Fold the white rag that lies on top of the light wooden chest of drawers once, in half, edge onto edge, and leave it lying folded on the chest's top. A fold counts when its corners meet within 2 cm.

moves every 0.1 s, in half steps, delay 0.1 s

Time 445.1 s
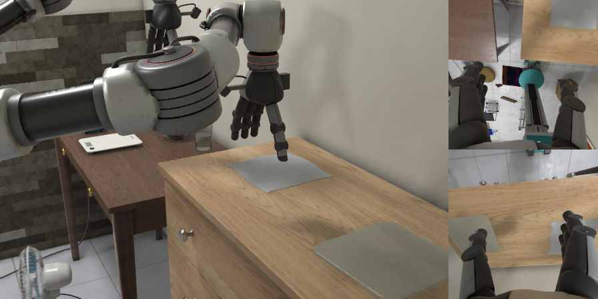C520 R515588505500600500456500590126t500425645i523574647m500574647r477574647e481542427 L461565593500600500544500410126t500576645i523426647m500426647r477426647e383522617

hold
B505500500
B518500500
B532500500
B539500500
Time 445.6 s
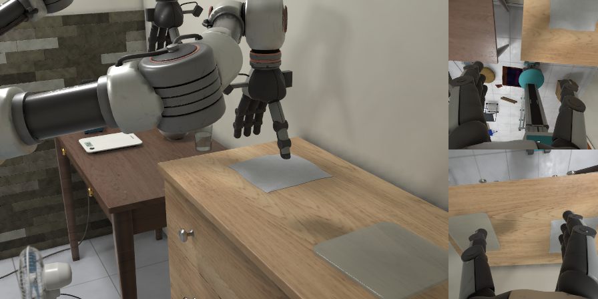C520 R519587508501600500456500590126t500425645i523574647m500574647r477574647e487542430 L466564595501600500544500410126t500576645i523426647m500426647r477426647e389522621

B535500500
B521500500
hold
hold
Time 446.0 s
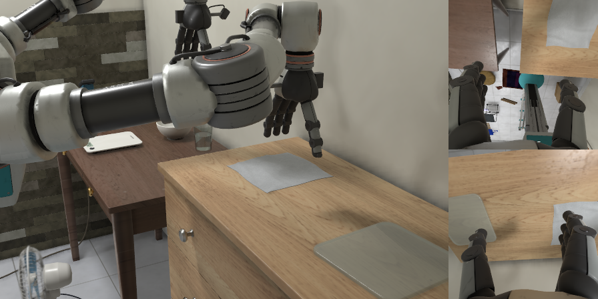C520 R532590514499600499456500590126t500425645i523574647m500574647r477574647e497542435 L479567601499600500544500410126t500576645i523426647m500426647r477426647e399522625

hold
hold
hold
hold
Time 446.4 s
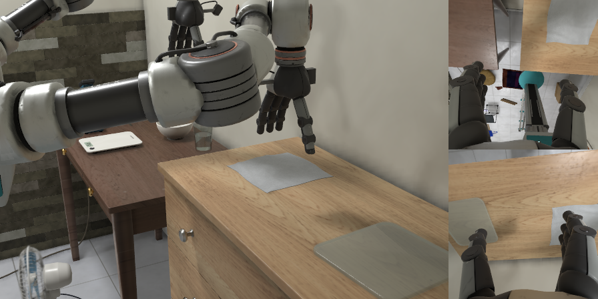C520 R530588513500600500456500590126t500425645i523574647m500574647r477574647e496542434 L476565600500600500544500410126t500576645i523426647m500426647r477426647e398522625

hold
hold
hold
hold
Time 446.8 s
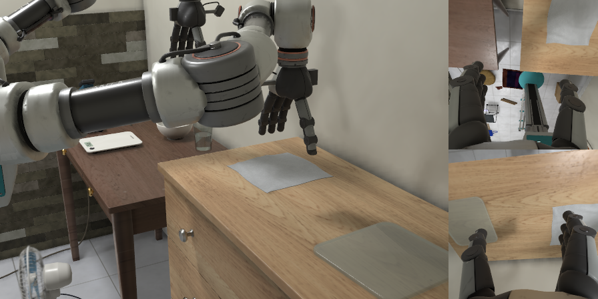C520 R529588512500600500456500590126t500425645i523574647m500574647r477574647e496542434 L475565600500600500544500410126t500576645i523426647m500426647r477426647e398522625

Li500498499r500498499
Li500490495r500490495
Li500486493r500486493
Li500480489r500480489
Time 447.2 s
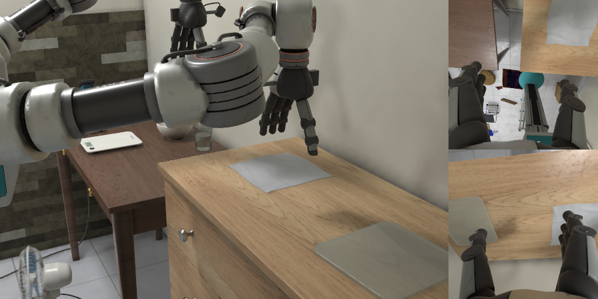C520 R530588513500600500456500590126t500425645i523574647m500574647r477574647e496542434 L476565600500600500544500410126t500576645i523421644m500426647r477421644e398522625

Li500485491r500485491
Li500487491r500487491
Li500491492r500491492
hold
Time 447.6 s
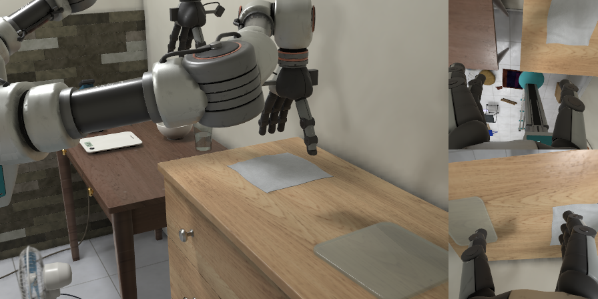C520 R530588513500600500456500590126t500425645i523574647m500574647r477574647e496542434 L476565600500600500544500410126t500576645i523402633m500426647r477402633e398522625

Li500496497r500496497
Ri500503499r500503499
Ri500511495r500511495
Ri500517491r500517491
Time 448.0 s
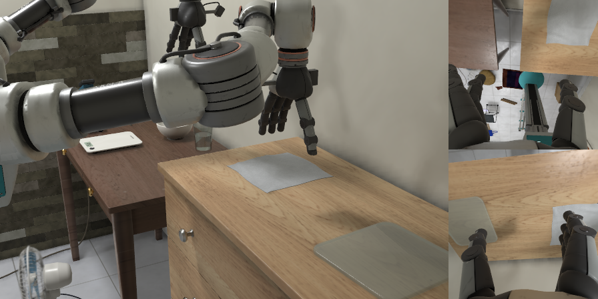C520 R529588513500600500456500590126t500425645i523575646m500574647r477575646e496542434 L476565600500600500544500410126t500576645i523397629m500426647r477397629e398522625

Ri500521487r500521487
Ri500517489r500517489
Ri500512492r500512492
Ri500508494r500508494
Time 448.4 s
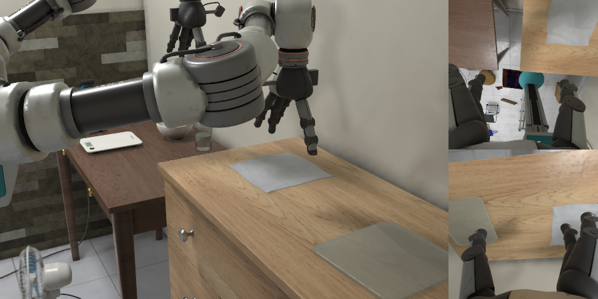C520 R530588513500600500456500590126t500424645i523597634m500574647r477597634e496542434 L476565600500600500544500410126t500576645i523397629m500426647r477397629e398522625

hold
Rt500501500 Lm500501500
R498502503500496500500t500506500m500494500 L502504497500496500500t500494500m500506500
R494502508501488498500t500512500m500489500 L506508492501488498500t500488500m500512500
R490506515502476497500t500511500m500489500 L511516484502476497500m500511500
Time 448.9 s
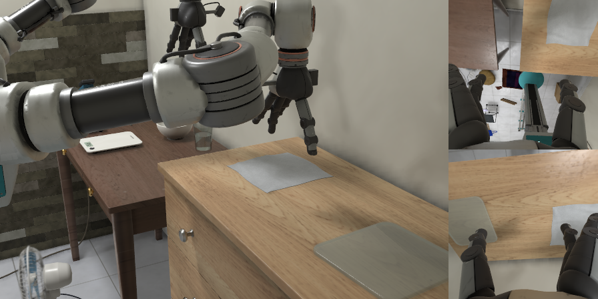C520 R529588513500600500455500589126t500426645i523602629m500572647r477602629e496542434 L476565600500600500545500411126t500574645i523397629m500428647r477397629e398522625

R484510523501464496500t500510499m500490499 L518526474501464496500t500490499m500511499
R480512532502452494500t500508499m500489499 L523536467502452494500t500492500m500510500
R477516537502444494500t500506500m500496500 L526542467501444491500t500493500m500504500
R474518541500440493500t500506500m500495500 L527548465501442491500t500494500m500504500
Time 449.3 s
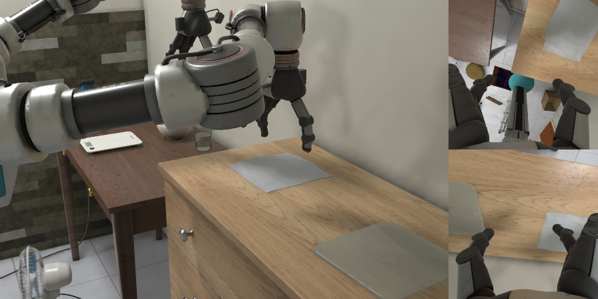C520 R526591519504600502429501571098t500440645i523602629m500556646r477602629e497544437 L481572594504600502571499429099t500560645i523397629m500444647r477397629e402523622

R474518541500440490500t500498501m500493501e501504520 L524552465498440492500t500501500m500506500
R474520538500440490500t500508502i500498502m500478500r500498502e500504517 L523554467500438490500t500493502i500502502m500521500r500503502
R474522538500440490500t500501500i500500499m500499500r500500499e501508520 L522554469498440489500t500499499i500500499m500501500r500501500
R475526536498440492500t500503499m500503499 L519556472498440489500t500497499m500501500r500499499
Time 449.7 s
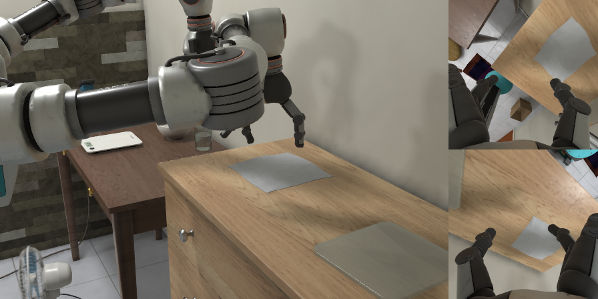C520 R521594527509600504407507537089t500441646i523602630m500548647r477602630e497545441 L485582587508600505593494463089t500558646i523398630m500451647r477398630e406525620

R477526537497440491500t500501498m500511499 L518558474495440489500m500490500e519506486
R478528536498440489500t500501499i500504496r500504496 L518560478495440489500i500496496e515506489
R480530532498442489500i500504496m500503500r500504496 L514558480496442488500i500496496
R482530526495448489500i500504496r500504496 L510554482495448489500i500496496
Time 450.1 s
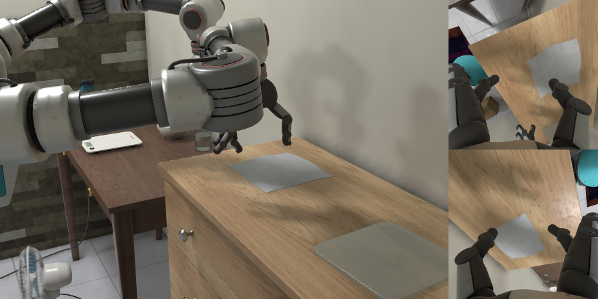C520 R515601536514599508402515487090t500445645i523599632m500552646r477599632e497549446 L490597581514599508598485513089t500555645i523401632m500448647r477397629e411528617

R485526521495456489500 L508548488494454491500
R490522515497466493500 L506538492496464492500
R493518510498478496500 L503524495497478493500
R497510505499488497500i500504496r500504496 L502512497499488497500i500496496
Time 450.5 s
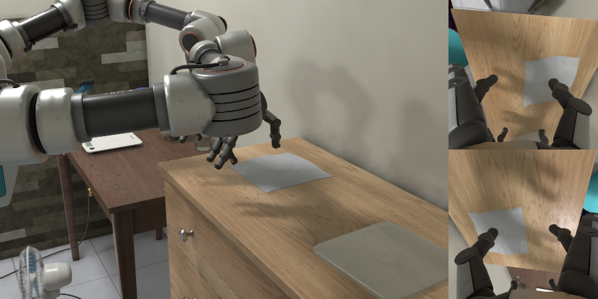C520 R513606540518598509411520459090t500445645i523599633m500553646r477599633e497551448 L492605579517598509589480541090t500555645i523401633m500447647r477397629e413530616

hold
hold
Ri500504496r500504496 Li500496496
hold
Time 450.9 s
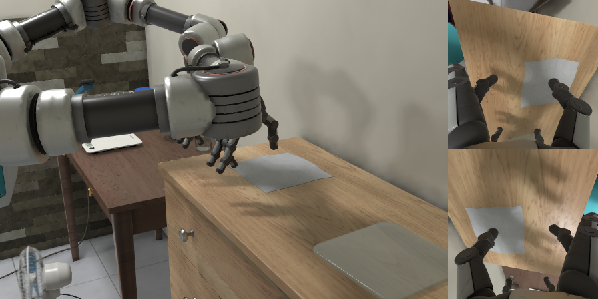C520 R512607540519598510414521454090t500445645i523598633m500553646r477598633e497552449 L492607578518598510586479546090t500555645i523402633m500447647r477397629e413530615

R500510500498500503500 L502510497498500503500
R503526499494500508500r500504496 L506526492494500508500i500496496
R504546501493498514500i500504496 L508544488493500514500
R504560501490498518500 L509558487490498518500
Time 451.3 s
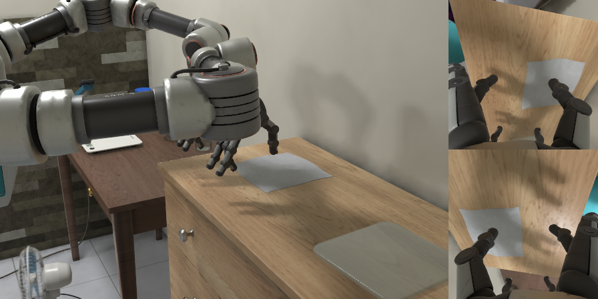C520 R512611540514599507413516453090t500445645i523598633m500553646r477598633e497553450 L492611577514599507587484546090t500555645i523402633m500447647r477397629e415533615

R504564501489498519500 L509564487489498519500
R503558502490498518500r500504496e497522529 L506562492490498518500i500496496
R502546501493500514500i500504496 L502548497492498512500
R500530500496500509500 L501532498494498508500
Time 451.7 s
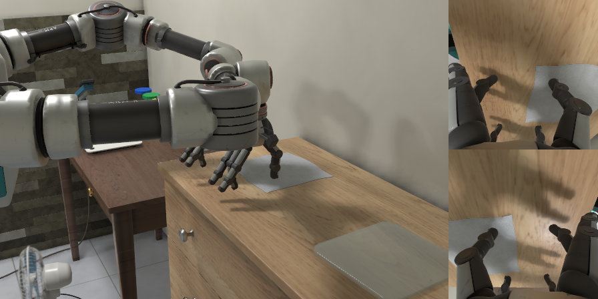C520 R513625540499600499413499452090t500445645i523598633m500553646r477598633e496560457 L494625574499600499587501549090t500555645i523402633m500447647r477397629e422546610

R498520499497500505500 L500520500497500505500
R500514500r500504496 L500516500i500496496
R500510500i500504496 L500510500
R500508500
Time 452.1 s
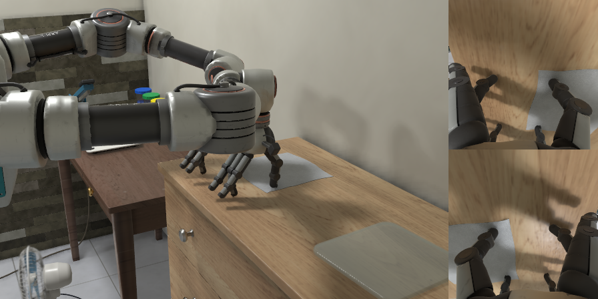C520 R513628540497600498413497452090t500445645i523598634m500553646r477598634e496562458 L494628574497600498587503549090t500555645i523402633m500447647r477397629e423549610

hold
Li500496496
Rt500501500i500505495m500499500r500505495 Lt500498500i500495495
R498506499t500506500m500493500 L500504500t500493500m500505499
R494506498t500512500m500488500 L494504498t500488500m500510499
R489506495m500488500 L489504495m500511500
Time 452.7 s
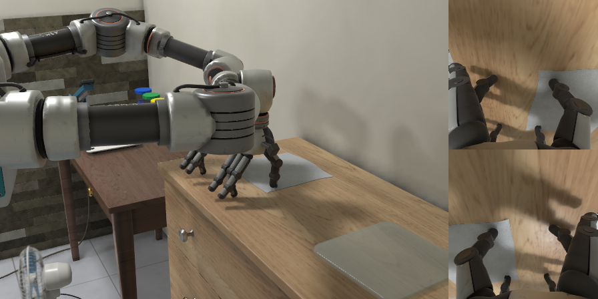C520 R512628540498600499413498452089t500445645i523598634m500552646r477598634e496562457 L494628574498600498587503549089t500555645i523402634m500448647r477397629e423549610

R481506492t500511500m500488500 L483504493t500489500m500513500
R480506491t500508500m500488500 L478504492m500512500
R480506491t500507500m500490500 L478504492t500493500m500512500
R482506490t500508500m500495500 L483504493t500493500m500505500
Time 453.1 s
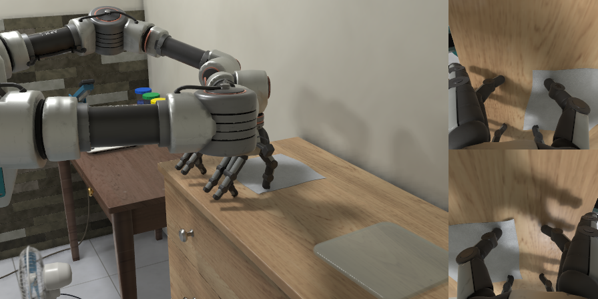C520 R509628539498600499413498452063t500454644i523598633m500535647r477598633e496562455 L490628573498600498587503549063t500545644i523402633m500464646r477397629e421547612

R486506493t500511500m500496500 L487504494t500490500m500505500
R492494497499500502500t500512500 L492492497t500499501m500501500
R498476499500500500500t500504500i500504496m500493499r500504496 L499476502501500498500t500492500i500497497m500513498r500503503
R511452505502500497500t500511499i500502498m500479495r500502498 L512452508503500495500t500498500i500495496m500501500r500501500
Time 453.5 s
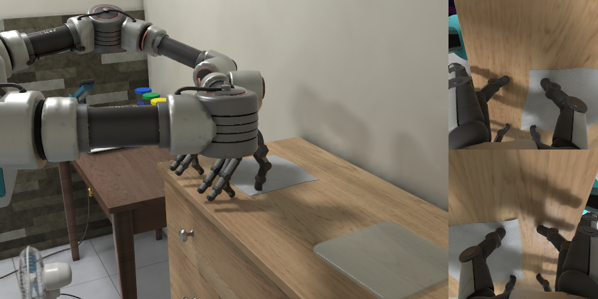C520 R506627538498600499413498451049t500463645i523598633m500530647r477598633e497561453 L488627572498600498587503549053t500540645i523402633m500469647r477397629e419545613

R526434511505500493500t500503500i500505496m500501500r500505496 L523434516505500493500t500495500
R542432520505500493500t500507499i500505496m500494499r500505496e497460515 L536432525505500493500t500495500e501464488
R558442525503500492500t500501501m500511503 L551442535505500493500
R566456531504500491500i500503497m500507501r500503497 L561456542505500493500t500495499i500499499m500508498
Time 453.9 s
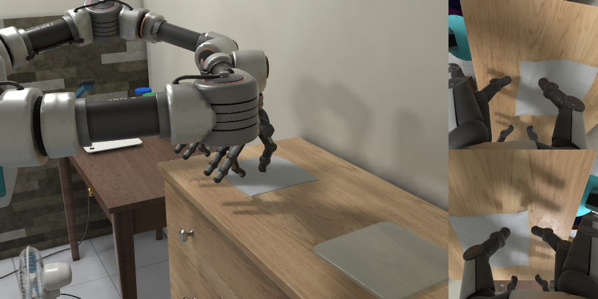C520 R514613541503600502413503452036t500469644i523600631m500522645r477600631e496554457 L494613576503600502587497548046t500535645i523399631m500471646r477402633e420539611

R570468532506500492500 L562470543504500491500t500488497i500502502m500520494r500499499
R559480527505500493500i500501499r500501499 L553480536504500491500t500499500i500498498m500499500r500496496
R542488520503500492500 L538488526r500496496
R524494512 L521494515502500497500i500497497m500488503r500496497
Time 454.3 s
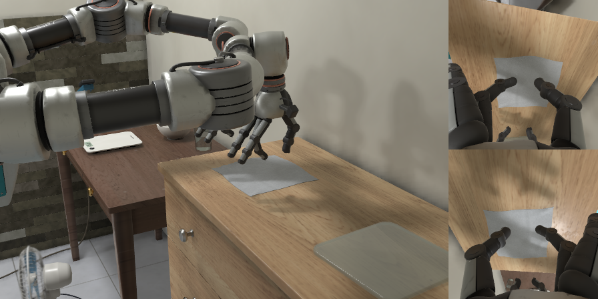C520 R527607547507600504413509452043t500468645i523602629m500530646r477602629e494552464 L506607585508600504587491548031t500528644i523400631m500479644r477403634e423540607

hold
hold
Li500497497r500496496
hold
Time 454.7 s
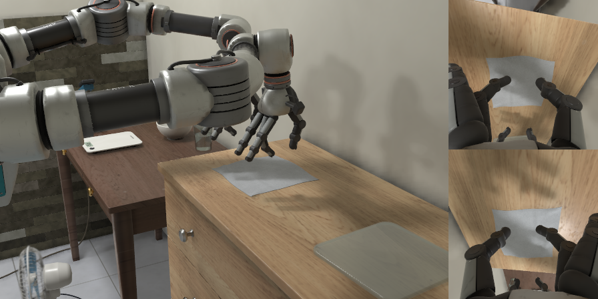C520 R529607548509599505413510452044t500468645i523603629m500530646r477603629e494552465 L508607586509600505587490548043t500531645i523400631m500471646r477401632e423540606

R501510503499500502500 L503510502r500496496
R503528507499500504500 L504526505499500504500r500498498
R503548509498502506500 L507548507497500508500
R504562512495502507500e491524530 L509564508494502508500
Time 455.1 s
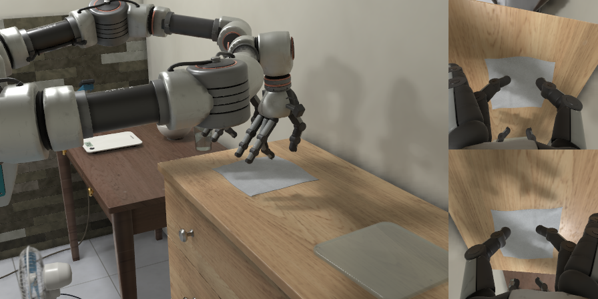C520 R529609548508600504413509452044t500469645i523603629m500530646r477603629e494554466 L508609586508600505587491548043t500531645i523400631m500471646r477401632e424542605

R504566512494500508500 L507566507495502507500
R502560508495500507500 L504562505495502507500r500497498
R501546503497502505500 L502548504497500505500
R500532500498502503500 L500532500499500504500r500496496
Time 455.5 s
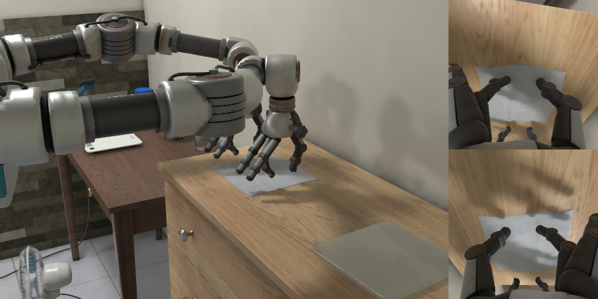C520 R530623551502600501412502452044t500469645i523603629m500530646r477603629e492560472 L510623588502600501588498547043t500531645i523400631m500471646r477402633e428552602

R500522500 L498520499r500497497
R500518500 L500516500500500500500
R500512500 L500512500
hold
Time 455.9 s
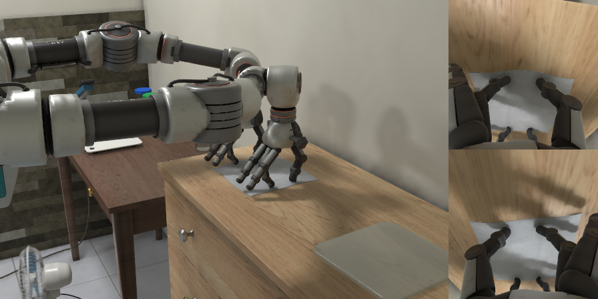C520 R530628551501600500412501453044t500469645i523603629m500530646r477603629e491563474 L510628588500600500588500547043t500532645i523400631m500470646r477398630e429556601

L502508501m500499501
R500508500501500503500m500501501
Lm500498501
Rm500501501 Li500498498m500499501
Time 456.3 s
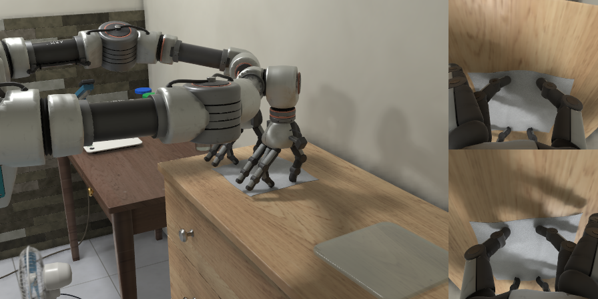C520 R530628551501600500412501453044t500468645i523603629m500529646r477603629e491564474 L509628588500600500588500547043t500532645i523400631m500471646r477398629e429556601

Rt500505500m500496501 Lt500496501m500504501
Lt500496500
Rt500505500m500496500 Lt500495500m500504500
Rt500505500m500495500 L503508502t500495500m500505500
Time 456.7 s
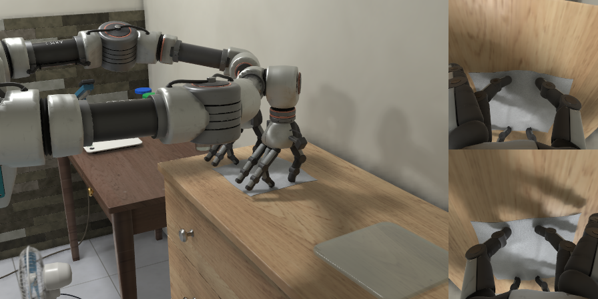C520 R529628550500600500412500453039t500471645i523603629m500527647r477603629e491564474 L509628588500600500588500547039t500530645i523400632m500473647r477398629e429556601

Rt500505500m500495500 Lt500495500m500505500
Rt500505500m500495500 Lt500495500
R502508501t500505500m500496500 Lt500495500m500504500
Rt500505500m500496500 Lt500495500m500504500
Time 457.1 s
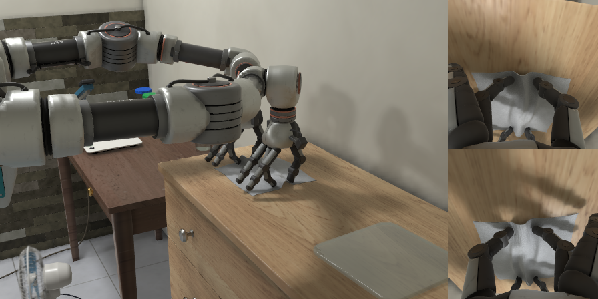C520 R530628551501600501412501453030t500474645i523603629m500522646r477603629e491564474 L510628588500600500588500547031t500525645i523400632m500477646r477398629e429556601

Rt500505500m500496500 Lt500495500m500504500
Rt500505500m500496500 Lm500504500
Rt500505500m500496500 Lt500496500m500504500
Rt500505500m500496500 Lt500496500m500504500
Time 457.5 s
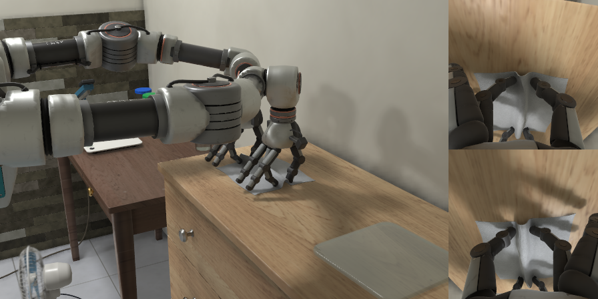C520 R530628551501600501412501453022t500479645i523603629m500518646r477603629e491564474 L510628588500600500588500547022t500521645i523400632m500482646r477398629e429556601

Rt500505500m500496500 Lt500496500m500504500
Rt500505500m500496500 L500506500t500496500
R500510500t500504500m500496500 Lt500496501m500504501
R500508500t500504500m500496500 Lt500496501
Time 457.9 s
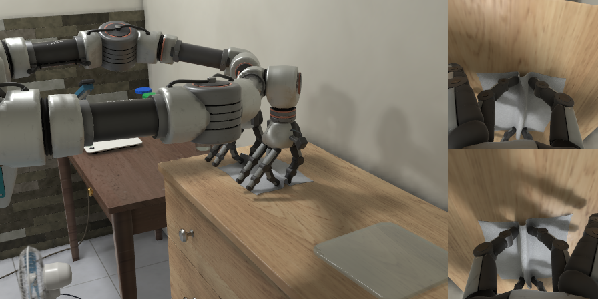C520 R530628551501600501412501453012t500483645i523603629m500514646r477603629e491564474 L510628588500600500588500547014t500517644i523400632m500486646r477398629e429556601

Rt500504501m500496501 L500508500t500496500m500504500
Rm500496501 Lt500495500m500505500
Rt500504500m500496500 Lt500495500m500505500
R500510500t500505500m500495500 Lt500495500m500505500
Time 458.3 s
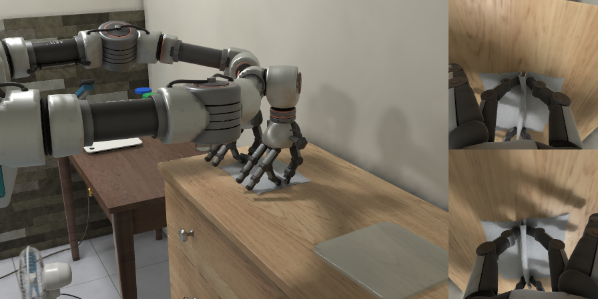C520 R530628551501600501412501453004t500487645i523603629m500509647r477603629e491564474 L510628588500600500588500547005t500513645i523400632m500490646r477398629e429556601

Rt500505500m500495500 Lt500496500m500505500
Rt500502500m500495500 Lt500496500m500505500
R502508501t500499500m500494500 L501508503t500501500
Rt500507497i500499501m500489495r500499501 Lt500494498m500509496
Rt500518492i500495504m500476486r500495504 Lt500483492i500500499m500523487r500505504
Rt500527486i500494505m500465475r500494505 Lt500475486i500503503m500535476r500506505
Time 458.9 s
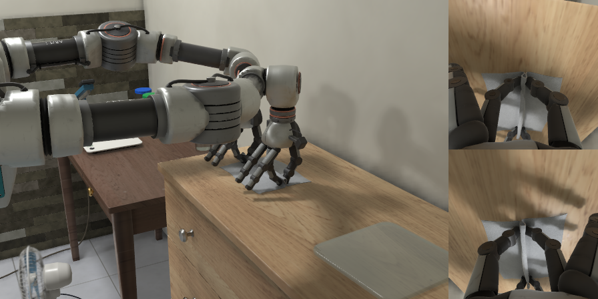C520 R530628551500600500412501453000t500488645i523602629m500505647r477602629e491564474 L509628588500600500588500547000t500511645i523400632m500494647r477398629e429556601

Rt500527485i500494505m500463473r500494505 Lt500473484i500506504m500537473r500506505
Ri500494505r500494505 L502508501i500506504r500506505
Ri500494505r500494505 Li500506504r500507505
Ri500493505r500493505 Lt500474485i500507504r500507505
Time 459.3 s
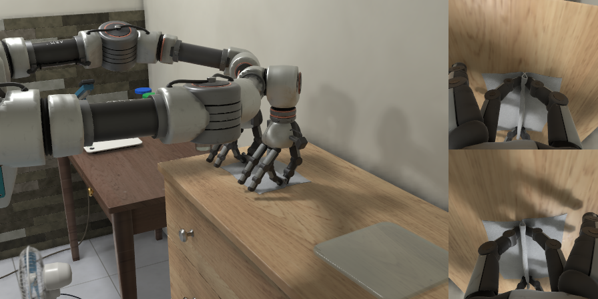C520 R530628551500600500412501453000t500489645i523596635m500506647r477596635e491564474 L510628588500600500588500547000t500510645i523407637m500494647r477404635e429556601

Ri500494504r500494504 Li500507504r500507504
R503502502500500500500 L505502503501500498500i500507504r500507504
R511492505501500496500i500496502r500496502 L510490507502500497500i500507504r500507504
R518474510504500491500i500496502r500496502 L516472509503500492500i500507504r500507504
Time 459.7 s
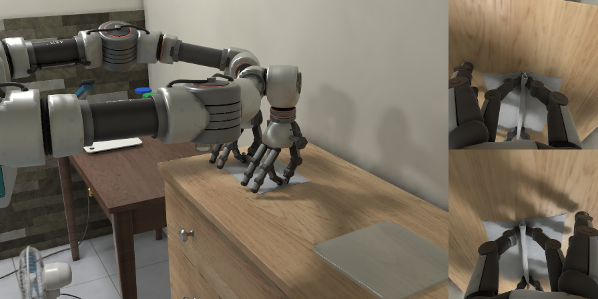C520 R530628551500600500412501453000t500489645i523589640m500506647r477589640e491564474 L510628588501600501588499547000t500510645i523414641m500494647r477413640e429556601

R519454511506500487500i500496502r500496502 L519454511506500487500r500507504
R518444510507500486500i500495503r500495503 L519444511507500486500
R516440509507500486500i500495502r500495502 L516440509507500486500
R514442507507500486500i500496502r500496502e505468482 L514440507509500484500i500501500
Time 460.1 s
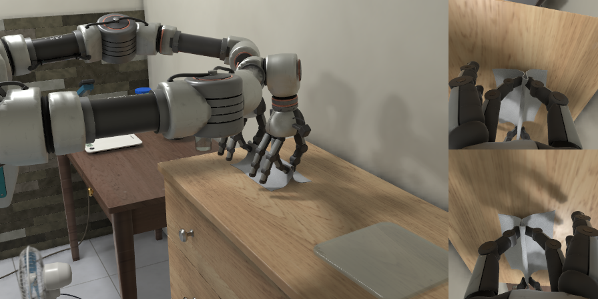C520 R534619553509599504412510453000t500489645i523584642m500506647r477584642e491560473 L514619590509600504588490547000t500511645i523421645m500494647r477420645e428551602

R513444506509500487500e506464477 L513444506507500486500m500537474r500501500
R509452504508498488500i500497501r500497501e505472482 L508452503506500487500i500501500
R504466501504500491500 L503466502506500492500r500501500
R502478501503500495500 L503476502503500495500
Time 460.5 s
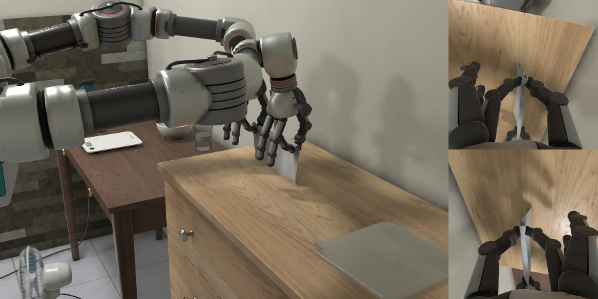C520 R537607555519598510414521454000t500489645i523580644m500506647r477580644e493553469 L517607592519598510586479546000t500511645i523422645m500494647r477422645e425542604

hold
hold
hold
hold
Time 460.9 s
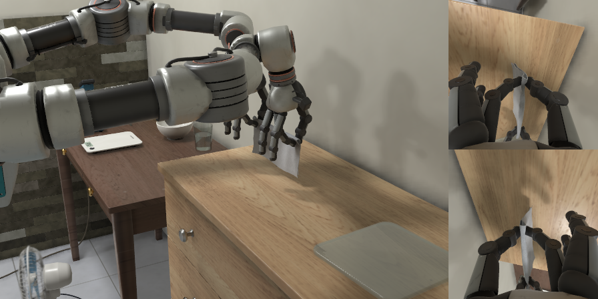C520 R537605555521597512415524454000t500489645i523577645m500506647r477577645e493552468 L517604592521597511585476546000t500511645i523422645m500494647r477423645e424540605

hold
hold
R500500500
hold
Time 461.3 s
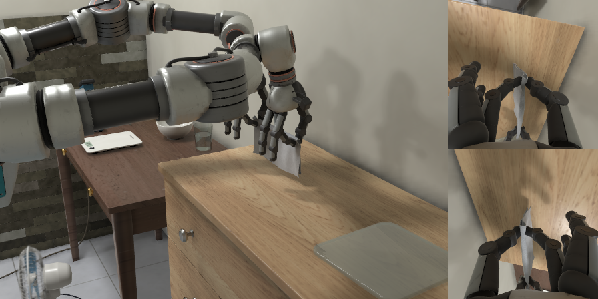C520 R537605555521597512414524454000t500489645i523577645m500506647r477577645e493552468 L517604592521597511585476546000t500511645i523422645m500494647r477423645e424540605

R497502498 L497502498
R487504494499500502500 L487504494499500502500
R479510488498500503500 L478510490498500503500
R468518483495500507500 L468520483497500508500
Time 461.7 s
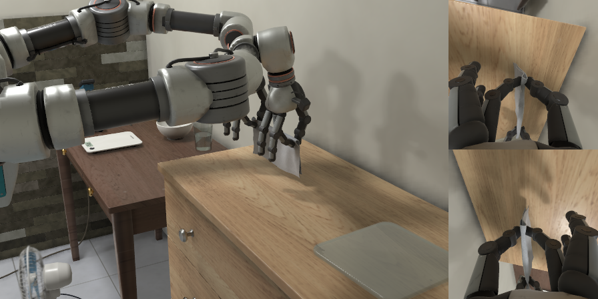C520 R536605554520597511414523454000t500489645i523577645m500506647r477577645e493552467 L516605591521597511586476546000t500511645i523422645m500494647r477423645e424540605

R463528479494500508500 L462528478496500509500
R462536478496500509500 L462536478494500508500
R463542479496500509500 L462540481493500510500
R464544482493500510500 L465542481495500511500
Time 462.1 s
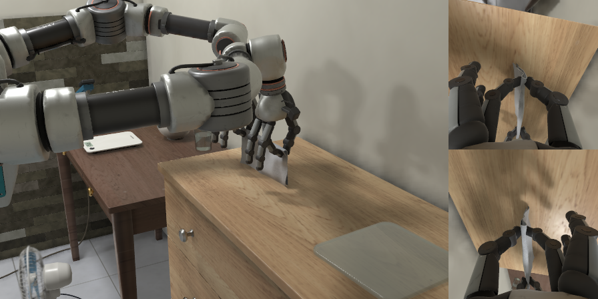C520 R528611550516598508413518453000t500489645i523577645m500506647r477577645e495554463 L508611587516598508587482547000t500511645i523422645m500494647r477423645e421540609

R465544481493500510500 L465544481496500509500
R465544481495500511500 L465544481496500509500
R466538482496500509500e503510485 L466540482494500508500
R468534483497500508500e504508488 L468534483494500508500
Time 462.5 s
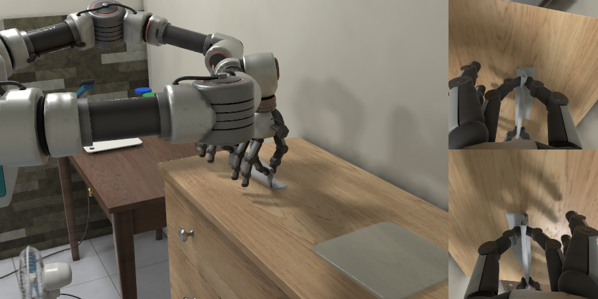C520 R519621545508600504412508453000t500489645i523577645m500506647r477577645e496559459 L499621582508600505588491547000t500511645i523422645m500494647r477423645e420545612

R473526483495500507500e502512490 L470526487495500507500e498506506
R481516489497500505500 L480516491498500506500
R489508495 L489508495
R495504497499500502500 L495506497499500502500
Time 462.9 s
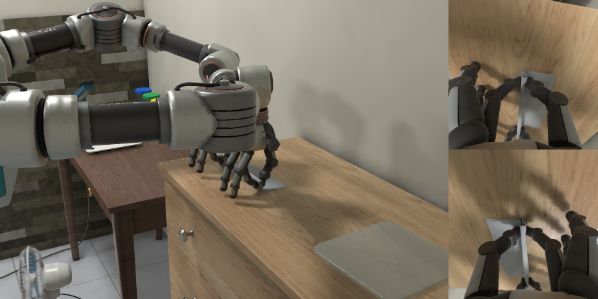C520 R514626542504600502412504453000t500489645i523577645m500506647r477577645e496561457 L494626580504600502588496547000t500511645i523422645m500494647r477423645e420545613

hold
R499500502
hold
hold
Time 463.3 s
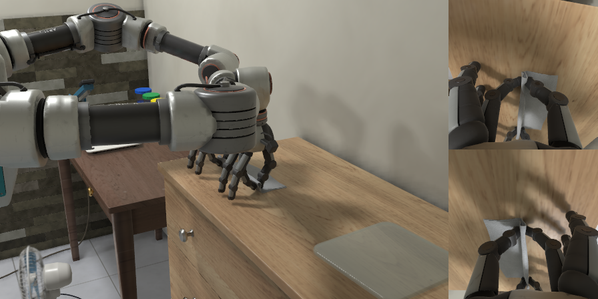C520 R514626542503600501412503453000t500489645i523577645m500506647r477577645e496562457 L493626579503600502588497548000t500511645i523422645m500494647r477423645e420546613

R498500499 L498498499
R497500498t500517490i500505498m500474482r500505498 L497498498t500483491i500495498m500527483r500495498
R497498498t500492499i500513493m500504497r500513493 L495498497t500508499i500485492m500497497r500484492
R495498497t500471500i500521487m500531500r500521487 L495500497t500529500i500483490m500469500r500483490
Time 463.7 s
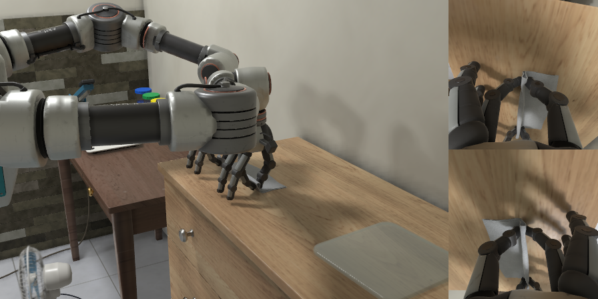C520 R513626542503600501412503453000t500489645i523580644m500506647r477580644e496562457 L493626579503600502588497548000t500511645i523420644m500494647r477420644e419546613

R493498495t500470501m500538500 L494498498t500531501i500487491m500462500r500486491
R493498495t500469500i500512491m500535501r500512491 L492498497t500530500i500487490m500466501r500493494
R495496497t500483499i500508494m500517499r500507494 L493496495t500517499m500483499r500493495
R494492498m500506500r500505496 L495492497t500508499m500495500
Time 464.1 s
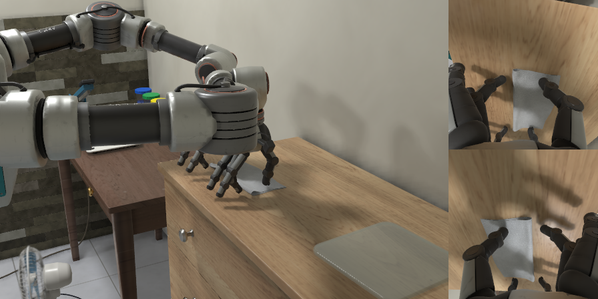C520 R512626541503600501412504453062t500461645i523599632m500541647r477599632e496561456 L491626578503600502588497547062t500540645i523402633m500460647r477406637e419545614

R494484498t500497500m500501500 L495484497
R495472497 L492472497
R493454495 L492454497i500499499r500496497
R491438496 L493438495
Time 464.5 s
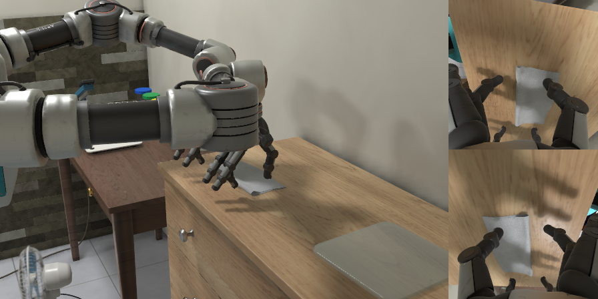C520 R511621540503600501412504453070t500455645i523603629m500543646r477603629e497560455 L490621578503600502588496548070t500544645i523398630m500457647r477403634e418543615

R489428495 L492428494r500496496
R490426493e498456492 L489426495r500496497
R492434494e497458493 L491434496
R492446497 L493446495
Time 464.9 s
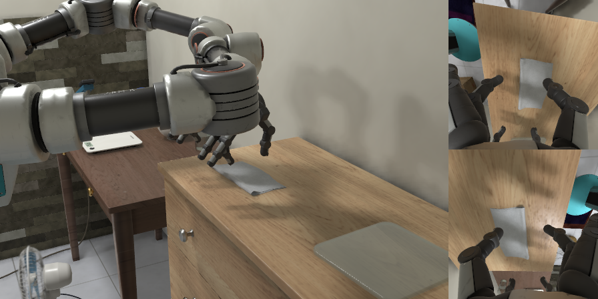C520 R509606539504600502412504453071t500455645i523603629m500543646r477603629e497552453 L488605576503600502588496547070t500544645i523397629m500457647r477399630e415535615

R494464498 L495464497
R498478499 L498478499
R500492500
L500498500
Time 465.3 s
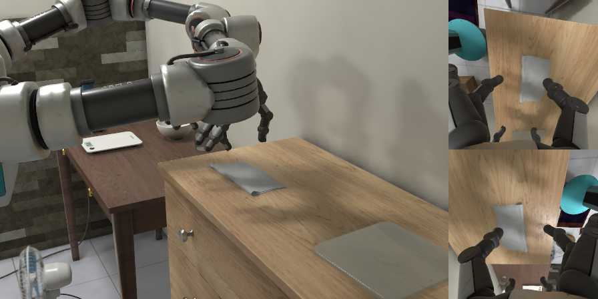C520 R507598539503600501412504453071t500455645i523603629m500543646r477603629e496547453 L487598576503600502588496547070t500544645i523397629m500457647r477398629e413530615

R500500500
R500500500
hold
hold
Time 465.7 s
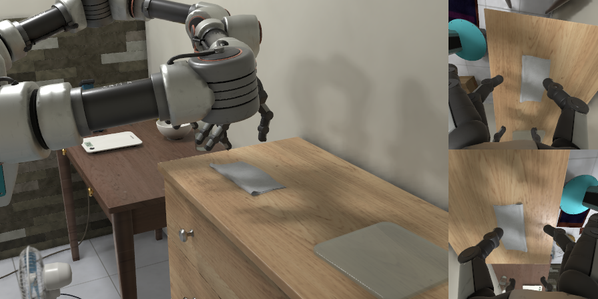C520 R507598539503600501412503453071t500455645i523603629m500543646r477603629e496547453 L487598576503600502588497548070t500544645i523397629m500457647r477398629e413530615

hold
hold
hold
hold
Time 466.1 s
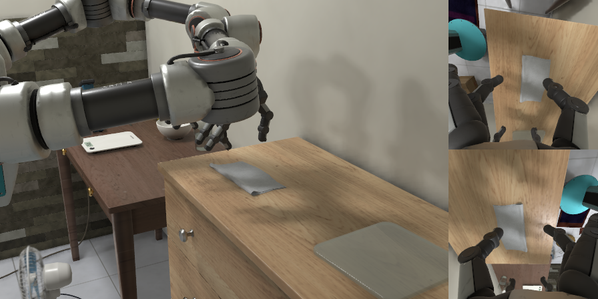C520 R508598539503600501412503453071t500455645i523603629m500543646r477603629e496547453 L487598576503600502588497548070t500544645i523397629m500457647r477398629e413530615

done
